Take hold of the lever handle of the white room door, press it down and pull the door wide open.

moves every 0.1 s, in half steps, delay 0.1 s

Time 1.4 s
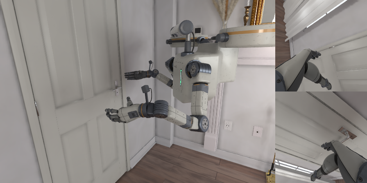C516 R483555586437489423422514561096t515488623i521606624m504606625r487607622l472604602e588590585 L474567436451497587582465545096t515512623i521394624m504394625r487393622l472396602e569594434

hold
R500496500 L500496500
R500486500e500484500 L500486500e500484500
R500470500e500468497 L500470500e501468502
R500458500e500456500 L500456500e500456500
R500450500e499454506 L500450500e498456497
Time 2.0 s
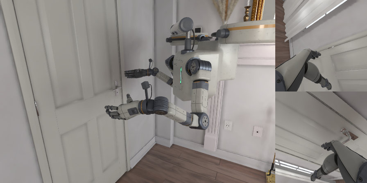C516 R483549586437489423422514561096t515488623i521606624m504606625r487607622l472604602e588584585 L474561435451497587582464545096t515512623i521394624m504394625r487393622l472396602e569588434

R500450500e499456506 L500450500e498456497
R500452500e500458503 L500452500e499456498
R500458500e500458500 L500458500e500458500
R500458500e500458500 L500458500e500458500
R500458500e500458500 L500458500e500458500
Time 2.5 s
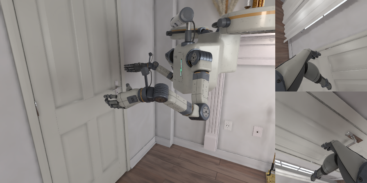C516 R483537586437489423422515561096t515488623i521606624m504606625r487607622l472604602e588573586 L474548435451497587582464545096t515512623i521394624m504394625r487393622l472396602e569576434

R500458500e500458500 L500458500e500458500
R500460500e500460497 L500462500e501460502
R500462500e500460497 L500462500e501460502
R500470500e501462492 L500470500e503462505
R500482500e501474492 L500482500e503474505
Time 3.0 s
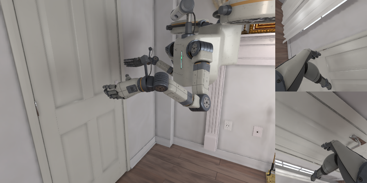C516 R483526586437490423422514561096t515488623i521606624m504606625r487607622l472604602e588562585 L474537435451497587582465545096t515512623i521394624m504394625r487393622l472396602e569565434

hold
hold
hold
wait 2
Rt505503501i500503499
Rt534524502i501513494m500508499r500503499
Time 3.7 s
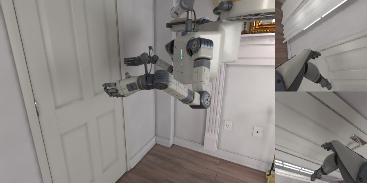C516 R483525586437489423422514561096t515488623i521606624m504606625r487607622l472604602e588560585 L474537435451497587582465545096t515512623i521394624m504394625r487393622l472396602e569564434

Rt557554489i503522488m500522494r499512496l498504497
Rt552579468i505531477m500535486r497524488l494507495
Rt513587454i504523481m500531484r496527484l491513489
Rt484564462m501520487r497519487l491515486
Ri501506493m501511490r498510492l494511489
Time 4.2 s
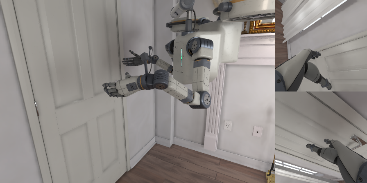C516 R483525586437489423422514561043t577583586i526637605m504644610r484634608l465612597e588560585 L474537435451497587582465545096t515512623i521394624m504394625r487393622l472396602e569564434

Rt490509495i501503497l496508492
Rt497501501i499486507m500493505r500498501l498502497
Rt502497503i498462511m500467516r501480510l501493505
Rt504496503i497451503m500445511r503457511l504473510
Rt504496502i498463494m500451500r503449500l506459503
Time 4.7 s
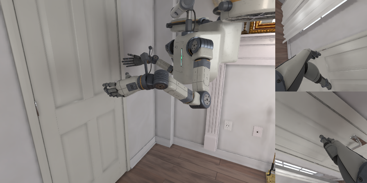C516 R483525586437489423422514561014t560600577i525620613m505638613r483633608l461616593e588560585 L474537435451497587582465545096t515512623i521394624m504394625r487393622l472396602e569564434

Rt503497501m500471494r502462492l505461492
Ri500493496
Ri500496498m500494497
hold
R498502501497500500500i500499499
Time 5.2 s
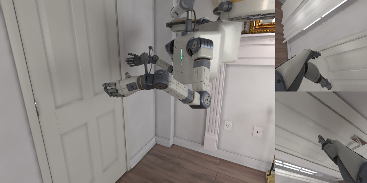C516 R483525586437489423422514561000t564596579i523581606m505586612r487579606l468569591e588560585 L474537435451497587582465545096t515512623i521394624m504394625r487393622l472396602e569564434

R498504501489500498500
R494510502477500494500
R491514504464500494500
R489518505453500492500
R487522506444498490500
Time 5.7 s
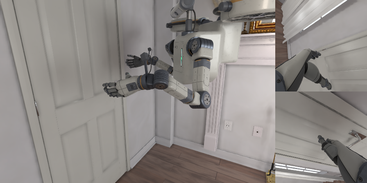C516 R482527587437476427423530557000t564596579i523580605m505585611r487579606l468569591e588562582 L474537435451497587582464545096t515512623i521394624m504394625r487393622l472396602e569564434

R486524508440498488500
R486524508439500489500e505498494
R487524506439500489500e513492501
R489526508439500489500e510496498
R489524508439500489500e510496503
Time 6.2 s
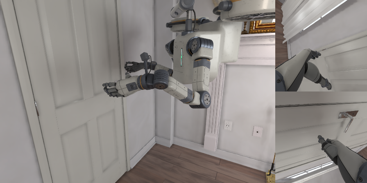C516 R478533589433446449427562529000t564596579i523580605m505585611r487579606l468569591e589562580 L474537435451497587582465545096t515512623i521394624m504394625r487393622l472396602e569564434

R487524506440500491500e510492508
R489526505438500492500e508496504
R489526505437500490500e502502496
R489526508437500490500e498504494
R487524506438502492500
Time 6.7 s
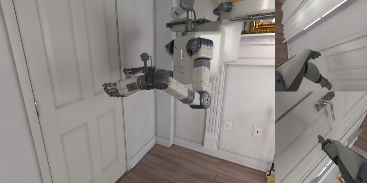C516 R475539593428432485433574488000t564596579i523580605m505585611r487579606l468569591e590562580 L474537435451497587582464545096t515512623i521394624m504394625r487393622l472396602e569564434

R489526505438502492500
R489526505439502494500
R489528505438502492500
R489526505438502492500
R489528505439502494500
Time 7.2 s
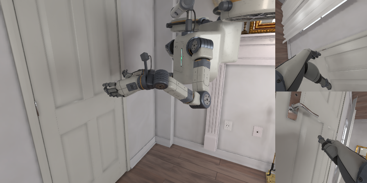C516 R472547596423441525437559449000t564596579i523580605m505585611r487579606l468569591e589562581 L474537435451497587582465545096t515512623i521394624m504394625r487393622l472396602e569564434

R488530504438502495500
R490530502438504495500
R490530502439504494500
R491532501439504494500
R490532500439504494500
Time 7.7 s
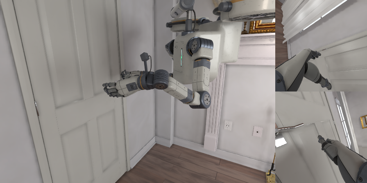C516 R469555598422465553438529427000t564596579i523580605m505585611r487579606l468569591e588562582 L474537435451497587582464545096t515512623i521394624m504394625r487393622l472396602e569564434

R489532498439506494500
R489532498438508492500
R490532497438508492500
R490532497439508494500
R490534497439510494500
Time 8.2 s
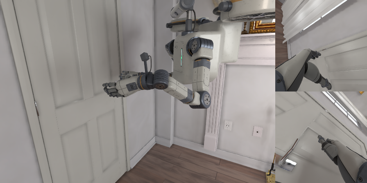C516 R466566598426510566433485427000t564596579i523580605m505585611r487579606l468569591e585562585 L474537435451497587582465545096t515512623i521394624m504394625r487393622l472396602e569564434

R492534496439510494500
R492532496439512494500
R491532494438514492500
R491532494440516491500
R492532496440516491500
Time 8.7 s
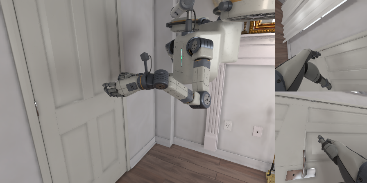C516 R464577596436551557424455454000t564596579i523580605m505585611r487579606l468569591e580564585 L474537435451497587582465545096t515512623i521394624m504394625r487393622l472396602e569564434

R492532496441518493500
R493528497443520491500
R494528499444522490500
R494524499447522491500
R494520499453520492500
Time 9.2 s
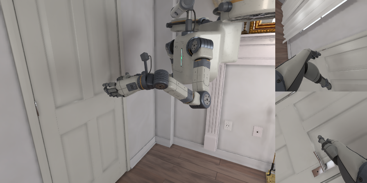C516 R463586594450581531415448497000t564596579i523580605m505585611r487579606l468569591e574567581 L474537435451497587582465545096t515512623i521394624m504394625r487393622l472396602e569564434

R496516501463518492500
R497512502471514493500
R498508501480510497500
R498504501489506498500
hold
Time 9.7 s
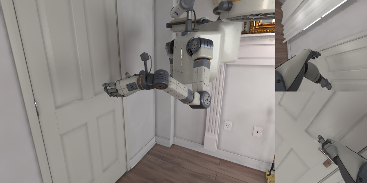C516 R462590593457590512413455523000t564596579i523580605m505585611r487579606l468569591e570568578 L474537435451497587582465545096t515512623i521394624m504394625r487393622l472396602e569564434

hold
R493502505500500500500
R485502510
R471504521
R458508527
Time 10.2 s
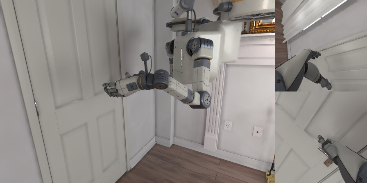C516 R460591594458590511413456524000t564596579i523580605m505585611r487579606l468569591e569568579 L474537435451497587582465545096t515512623i521394624m504394625r487393622l472396602e569564434

R450512533
R447518532
R456530528
R472538520
R487542509
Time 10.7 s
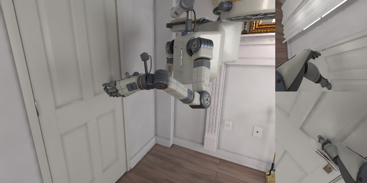C516 R448595602458590511413456524000t564596579i523580605m505585611r487579606l468569591e557566584 L474537435451497587582464545096t515512623i521394624m504394625r487393622l472396602e569564434

R495540503
R500536500
R502528499
R502518499
R500512500
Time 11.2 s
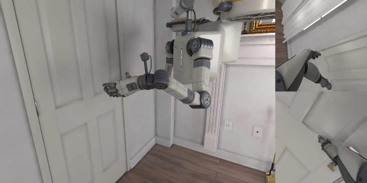C516 R446606604458590511413456523000t564596579i523580605m505585611r487579606l468569591e554567583 L474537435451497587582465545096t515512623i521394624m504394625r487393622l472396602e569564434

hold
hold
hold
Ri499476480m500473477r501475478l503481481
R500502500502500499500i499476479
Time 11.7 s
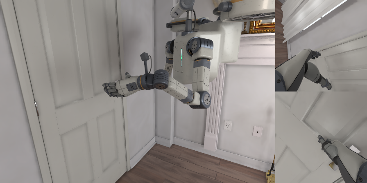C516 R446607604458590511413456523000t564596579i523579604m505583610r486577605l468568591e554567582 L474537435451497587582465545096t515512623i521394624m504394625r487393622l472396602e569564434

R501504502503500498500i501480477m501478475r503480475l503485479
R504510502505500497500i501499499m501499499r502499499l501500499
R507516503507500493500t499501500i500499499m500499498r500499499l500500499
R510518503513500491500t497502500i500499498m500499498r500499498l500500499
R509524506518500487500t495502499i500498497m500498497r500498497l500499498
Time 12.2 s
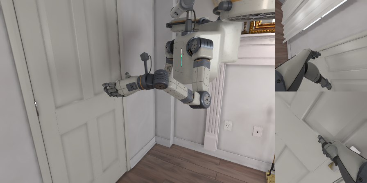C516 R446607604460590515412457522000t564596580i522558584m505557587r488553583l471550572e553567581 L475537435451497587582465545096t515512623i521394624m504394625r487393622l472396602e569564434

R511532509523500484500t497501499i500498497m500498497r500499497
R514532512526500482500t497501499i500498497m500499497r500499498l500499499
R517534517529500479500t496502499
R520536515531500478500t497501500i500499498m500499498r500499498
R523536518531500478500t500500501i500499498m500499498
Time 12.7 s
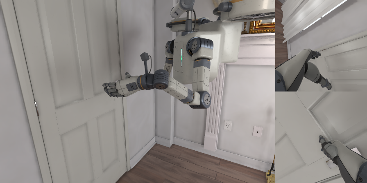C516 R448612609473589535407466513000t559598578i523557580m505554582r488550578l471548570e550568577 L474537435451497587582464545096t515512623i521394624m504394625r487393622l472396602e569564434

R523534523531500478500t504498501l500500499
R523530526529500479500t504498501m500499498r500499499
R523528526525500483500i500499499
R522524524521500485500t502499501
R519520521517502486500m500500499r500500499
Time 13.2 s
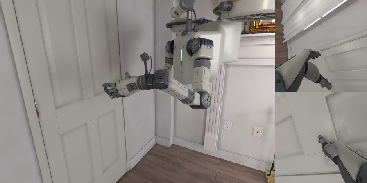C516 R452616614486581556402479506000t565596579i523557579m505553579r488549577l471548569e548569574 L475537435451497587582464545096t515512623i521394624m504394625r487393622l472396602e569564434

R516518516512502489500
R514516510507502493500
R516516506m500500499r500500499
R521516502502504496500
R525516497
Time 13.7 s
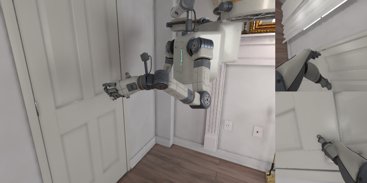C516 R454617615490578562402482506000t568595579i523557579m505553578r488549575l471548569e548569572 L474537435451497587582464545096t515512623i521394624m504394625r487393622l472396602e569564434

R530514491500504497500m500500499
R534514486499506498500e527506493
R533510477492508503500e533504501
R529504468486508508500e537504504
R525498458480506514500e541502506
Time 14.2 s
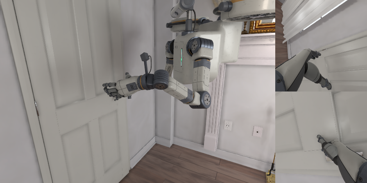C516 R459617609490581558403480511000t568594579i523557579m505553577r488549575l471548569e555571571 L474537435451497587582465545096t515512623i521394624m504394625r487393622l472396602e569564434

R526496453475508517500e545500508
R528492449474508518500e544500501
R526490447472508520500e545500498
R526488447473510521500e544498501
R526486447475510520500e544496503
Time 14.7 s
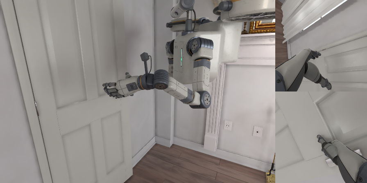C516 R464613595478589539409467524000t568594579i523557579m505553577r488549575l471548569e566571572 L474537435451497587582465545096t515512623i521394624m504394625r487393622l472396602e569564434

R528488449478510518500e540496501
R529490450482510515500e536494499
R532492451486508512500e533496494
R531494454491508509500e529496489
R532498455493510505500e524498488
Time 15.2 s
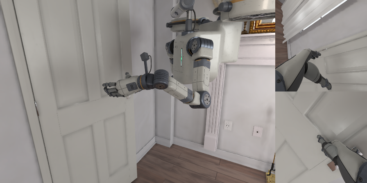C516 R471608581467591526417458538000t567595579i523557579m505553577r488549575l471548569e576569571 L474537435451497587582465545096t515512623i521394624m504394625r487393622l472396602e569564434

R529500458495510503500e519498492
R528502460497508502500e515498494
R527500462497508502500e512498496
R524502464497508502500e507498500
R523502467497508502500e504498502
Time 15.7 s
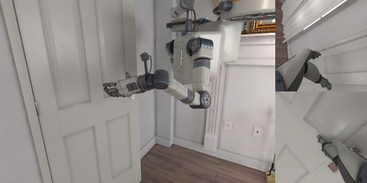C516 R478607571465590525422457546000t567595579i523557579m505553577r488549575l471548569e579569570 L474537435451497587582464545096t515512623i521394624m504394625r487393622l472396602e569564434

R521502471498506501500e499498506
R516502474498506501500e497498510
R514502478497504502500e497500507
R510500483497504502500e498500504
R508502487e496500505
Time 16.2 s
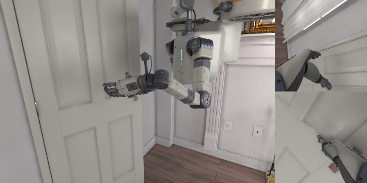C516 R482606563463590525426456551000t567595579i523557579m505553577r488549575l471548569e579569572 L474537435451497587582464545096t515512623i521394624m504394625r487393622l472396602e569564434

R504500492498502501500e496498508
R503502498e497498507
hold
hold
Li500501500m500508500r500506500l500505503
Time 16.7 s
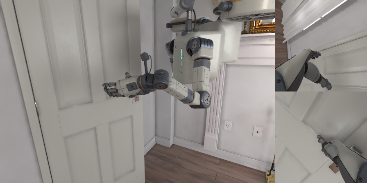C516 R483606562463590525427456552000t567595579i523557579m505553577r488549575l471548569e578568573 L474537435451497587582465545096t515512623i521394624m504394625r487393622l472396602e569564434

Li501505502m500519501r500514502l499512506
Li501519504m499519501r499519503l496517507
Li502520504m498514502r496520501l496517506
Li501520502m500519497r498519500l498518504
Li500520500m501518496r500519498l500518502
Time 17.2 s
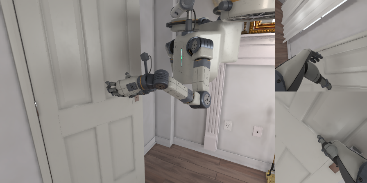C516 R483606562463590525427456552000t567595579i523557579m505553577r488549575l471548569e578568573 L474537435451497587582464545079t515512623i523416629m503419626r484420624l468419611e569564434

Li499520499m502518495r502518496l503517501
Li498519497m501517493r502518495l505516499
Li499513497m501516492r502517494l506515498
Li499507498m500515491r502516492l506515496
Lm500514490r502515491l506514495
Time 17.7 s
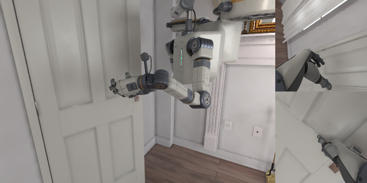C516 R483606562463590525427456552000t567595579i523557579m505553577r488549575l471548569e578568573 L474537435451497587582464545052t515512623i521442626m505448615r488449615l475446610e569564434

Lm500513489r502514490l506514494
L500500503m500512488r502513489l505513493
R502502499i500502506m500502509r500503508l500502506 L501502509497502502500m500511487r502512488l505512492
Ri500510518m500511523r500514523l499509515 L505506518493504505500m501509487r502511487l504508493
R502502499i501520524m500524528r499521527l498518519 L509510533489508508500m501508486r501509487l503505494
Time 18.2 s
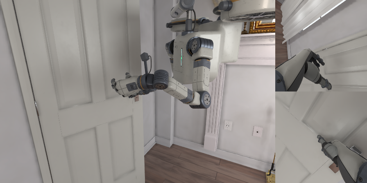C516 R483606562463590525427456552000t566595579i523559587m505556588r488553586l471550577e578568573 L475537437452498588583467544042t515512623i521443625m505468595r491470597l481466599e570565435

R502500499i500521517m500523522r499524519l498514512 L512512545486512512500m500505488r501508487l503503495
R502500499t498501501i500513507m500519511l498508505 L514516558482514515500m500502491r500504489l503502495
R502500499i500506502m500510504r499509503l499506502 L517520566478516518500m500500493r500502492l503502495
R502500499t498500501i500502501l499504502 L519520572475518517500m500498494r500500493l503501495
R503498500t495502500 L519520572475520517500m500498495r500499494l503501495
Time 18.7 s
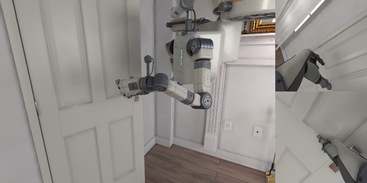C516 R483606561463590525427456552000t566595580i523580605m505583611r486578606l469568591e578568572 L479542453464509593592487537040t515512623i521443625m505471579r492476581l482471590e574568441

R503488500m500501500 L519520572477518519500m500498495r500499494l503501495
R500474500t498500500 L520522574477518519500m500497495r500499494l503501495
R499450498t500499500 L520522574477518519500m500497495r500498494l503500495
R499432496t502499500 L519520572477518519500m500497496r499498495l503500495
R503430480508492497500e489504498 L519520572475518517500m500497496r499498495l502500495
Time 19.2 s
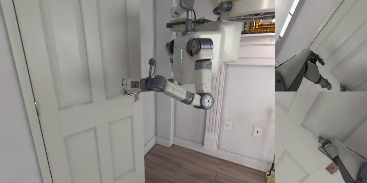C516 R484596561463590524427456552000t563596580i523580605m505584611r486579606l468568591e579568572 L485548473476525594597510522042t515512623i521443625m505467571r492473572l483473582e579570447

R506438467518486495500e476506504 L519520572475520517500m500497496r499497496l502500495
R509454471525486490500e475504506 L519520572477518519500m500496496r500497496l502500495
R514466488530488487500 L521520571477518519500m500496496r500497496l502499495e512498496
R526476502532490483500 L522522573475518517500m500496497r499497496l502499495e509498491
R537486508531492481500 L521520571477518516500r499497496l502499495
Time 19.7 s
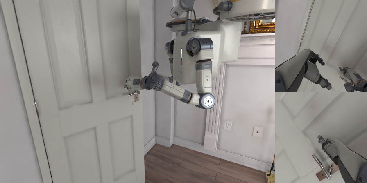C516 R488584557469586541417454533000t564596580i523580605m505584611r486579606l468568591e574569573 L491555493486543589596529500045t515512623i521443625m505461564r491469564l483473574e581571449

R545494515529494479500 L520520574478518518500r499496497l501499495
R551498520529496475500 L518520575477518519500r499496497l501499495
R556504527528500473500 L517520573475518517500r499496497l501499495
R559508532526500474500e516486530 L517520573475518517500l501498495e484498494
R561514538524500471500e507480549 L517520573477518519500l501498496e482498495
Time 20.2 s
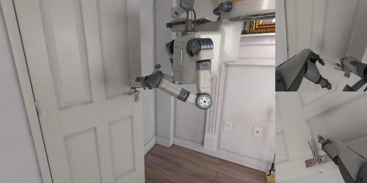C516 R503584564485577562407467519000t564596580i523580605m505584611r486579606l468568591e580567577 L496561513492560579588542477046t515512623i521443625m505459564r490463559l482471567e579571451

R563520544523502470500e507476551 L516520575477518519500l500498496e480500509
R563526551521502468500e519474545 L514520576477518519500l500498496e470500506
R562528557519500467500e540470533 L513520574477516519500l500498496e459496494
R558532565517500469500e559464522 L513522571475516517500l500497496e452494494
R557536575514500468500e555454530 L510522574475518517500l500497496e444490500
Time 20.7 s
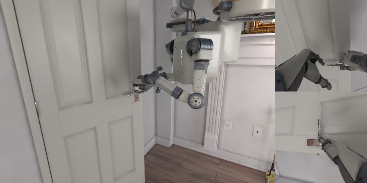C516 R520590579507565576402492515000t564596580i523580605m505584611r486579606l468568591e588559588 L500567533492575565574548453046t515512623i521443625m505459564r490462559l480468561e570570451

R553538580510500469500e537446545 L507522576477518519500l500497496e438488509
R547538584507500471500e521442554 L504522575477518519500l500497497e443488523
R538538586501502477500 L500522573477518516500l500497497
R530534584496506481500 L494522575477518516500
R522526573494506485500 L479522571478516518500
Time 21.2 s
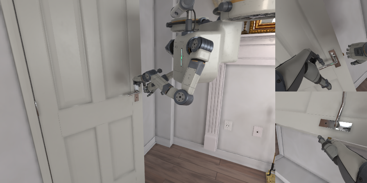C516 R533600602523558578403516517000t564596580i523580605m505584611r486579606l468568591e594543601 L501573553488587549556546431046t515512623i521443625m505459564r490462559l479463555e554567460

R514520558493504490500 L467520565480514517500l500499499e439472545
R509514540495504493500 L465518554483512514500e434464532
R506508525497502495500 L468514542486510512500e440462523
R502504513 L478510528492506506500e459470514
L485506518495504503500e474480511
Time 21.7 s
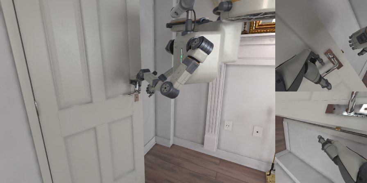C516 R535603612529560574405523519000t564596580i523580605m505584611r486579606l468568591e595537606 L493578566482591537543541419046t515512623i521443625m505459564r490462559l479462554e539559469

L492502510e487490506
hold
hold
hold
L500510503
L499522508e494496502
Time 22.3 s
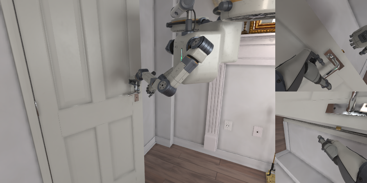C516 R535603612529560575405523519000t564596580i523580605m505584611r486579606l468568591e595537606 L492578567482591536542541419046t515512623i521443625m505459564r490462559l479462554e538557470

L496538515e486488500
L494548516e483486504
L495550511e487488502
L498544504e492492499
L499532498e494494499
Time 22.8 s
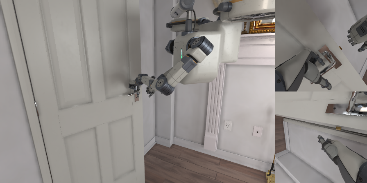C516 R535604612529560575405523519000t564596580i523580605m505584611r486579606l468568591e595537606 L491590570482591536542540419046t515512623i521443625m505459564r490462559l479462554e534555470

L500520497e495496496
L505510489e497498485
L514502478e499502471
L524498461501504502500e503504452
L533500443501508502500
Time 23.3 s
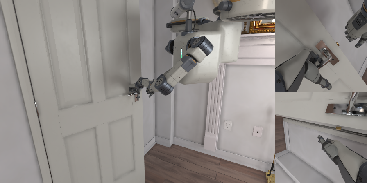C516 R535604612529560575405523519000t564596580i523580605m505584611r486579606l468568591e595537606 L493593567482591536541541419046t515512623i521442626m505459564r490462559l479462554e534555464

L542502424500510500500i500507498
L551500406499510498500i500513497
L550500397499510498500i500512497
L547500393500510500500
L543500394500508500500i500506498
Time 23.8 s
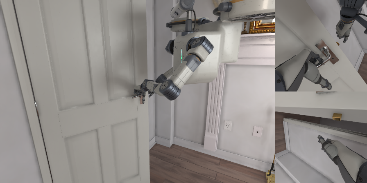C516 R535603612529560575405523519000t564596580i523580605m505584611r486579606l468568591e595537606 L504594545485591538534541415045t515512623i521446625m505459564r490462559l479462554e540552438

L540500396500506500500
L534500395500506500500
L530500393
L526500394
L522500392
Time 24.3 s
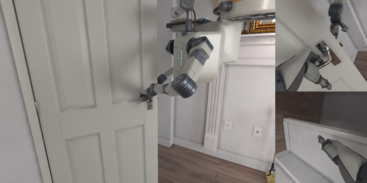C516 R535603612529560575405523519000t564596580i523580605m505584611r486579606l468568591e595537606 L514594516486591539530541414043t515512623i521449624m505459564r490462559l479462554e550537414

L518500390499498498500
L515500389i499503499
L512500389500496500500e512408472
L508500387500494500500e532432475
L507502388499492498500e549452476
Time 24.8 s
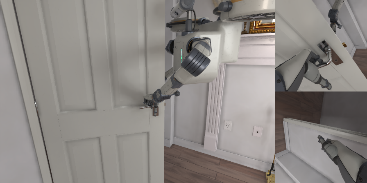C516 R535604612529560575405523519000t564596580i523580605m505584611r486579606l468568591e595537606 L518594486484591538533542415043t515512623i521448624m505459564r490462559l479462554e555512403

L503502390499492498500e560470477
L500502388499490498500e565484481
L498502389499488498500e564496487
L492502388500486500500e558504491
L489502390500486500500e548508496
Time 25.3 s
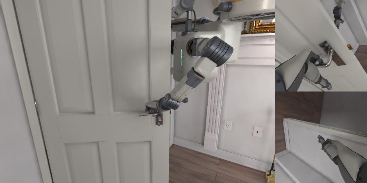C516 R535603612529560575405523519000t564596580i523580605m505584611r486579606l468568591e595537606 L518594456481591537541541419044t515512623i521447624m505459564r490462559l479462554e572508398

L484500389499484498500e540508498
L481500389499480498500e524512500
L476500390500480500500e511512502
L473500392500478500500e501514502
L470500394500476500500
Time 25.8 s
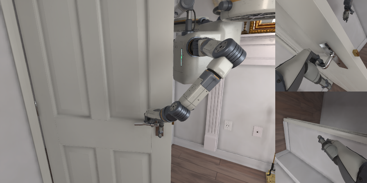C516 R535603612529560575405523519000t564596580i523580605m505584611r486579606l468568591e595537606 L513594426476591533554541427043t515512623i521448624m505459564r490462559l479462554e578512398

L466498396498474501500
L462498397498474501500
L459500399498472501500
L457500408498472501500
L461500417499474498500
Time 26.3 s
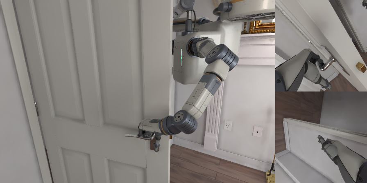C516 R535603612529560575405523519000t564596580i523580605m505584611r486579606l468568591e595537606 L502594399468591526570541442043t515512623i521448624m505459564r490462559l479462554e569517400

L465500432499476498500
L469500441498478501500
L474500452498482501500
L478500462498486501500
L483500473500490500500
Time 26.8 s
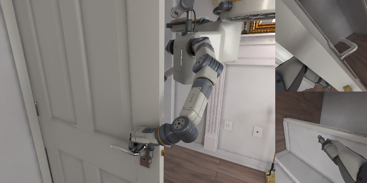C516 R535603612529560575405523519000t564596580i523580605m505584611r486579606l468568591e595537606 L494594383464591520580541457043t515512623i521449624m505459564r490462559l479462554e560525404

L491500487500494500500
L494500492
hold
L499502498
hold
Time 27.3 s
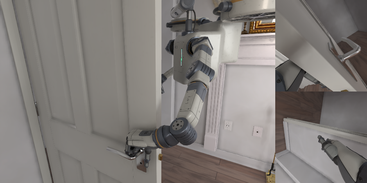C516 R535603612529560575405523519000t564596580i523580605m505584611r486579606l468568591e595537606 L491594379463591518582541460043t515512623i521449624m505459564r490462559l479462554e557528406

hold
L500490500t500488502i501484503m500502518r500503516l502504511
L499478498500498500500t500494502i500456503m499473554r498481553l501498538
L500458497t500503499i500449499m499439557r495434560l496464553
L504442495r497429540l490432534
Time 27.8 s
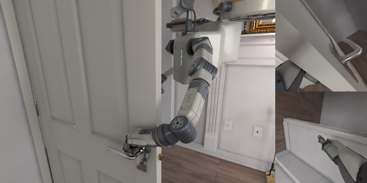C516 R535603612529560575405523519000t564596580i523580605m505584611r486579606l468568591e595537606 L491591379463591518582541461055t515506625i521419628m505451605r489458598l480466582e561521403

L521440478500494500500i500485497m500463508l493438507
L542448459500488500500m500484500l498471495
L561464445500482500500i500499500r501496499l500490495
L570484439500480500500
L578496440501478502500
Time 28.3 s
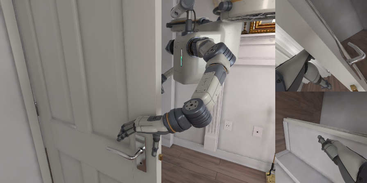C516 R535603612529560575405523519000t564596580i523580605m505584611r486579606l468568591e595537606 L499578371462591514585541467096t515512623i521394624m504395626r487394622l473399604e572513399

L583502444501478502500r500499500l500499500
L590506454501480502500l500499500
L591508463501484502500
L590510471501484502500
L582512477500486503500
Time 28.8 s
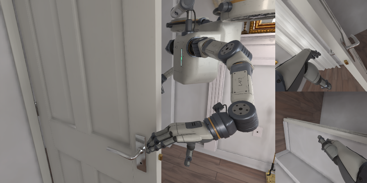C516 R535603612529560575405523519000t564596580i523580605m505584611r486579606l468568591e595537606 L524579356458590507589543486096t515512623i521394624m504394625r488393622l472395602e586512398

L566510483498490501500
L551508486500492500500
L535506490500494500500
L523504494500496500500
L512502496
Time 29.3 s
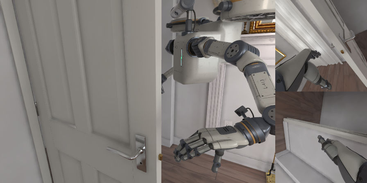C516 R535603612529560575405523519000t564596580i523580605m505584611r486579606l468568591e595537606 L538581352456590503590544493096t515512623i521394624m504394625r488393622l472395602e589512399

hold
hold
hold
hold
hold
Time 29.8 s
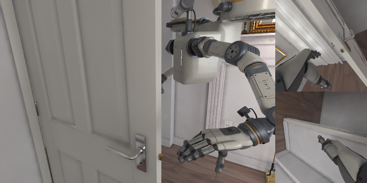C516 R535603612529560575405523519000t564596580i523580605m505584611r486579606l468568591e595537606 L540581352456590503590544494096t515512623i521394624m504394625r488393622l472395602e589512399

hold
hold
hold
hold
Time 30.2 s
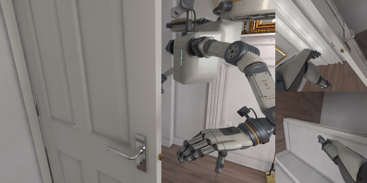C516 R535603612529560575405523519000t564596580i523580605m505584611r486579606l468568591e595537606 L540581352456590503590544494096t515512623i521394624m504394625r488393622l472395602e589512399

hold
hold
hold
hold
hold
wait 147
done
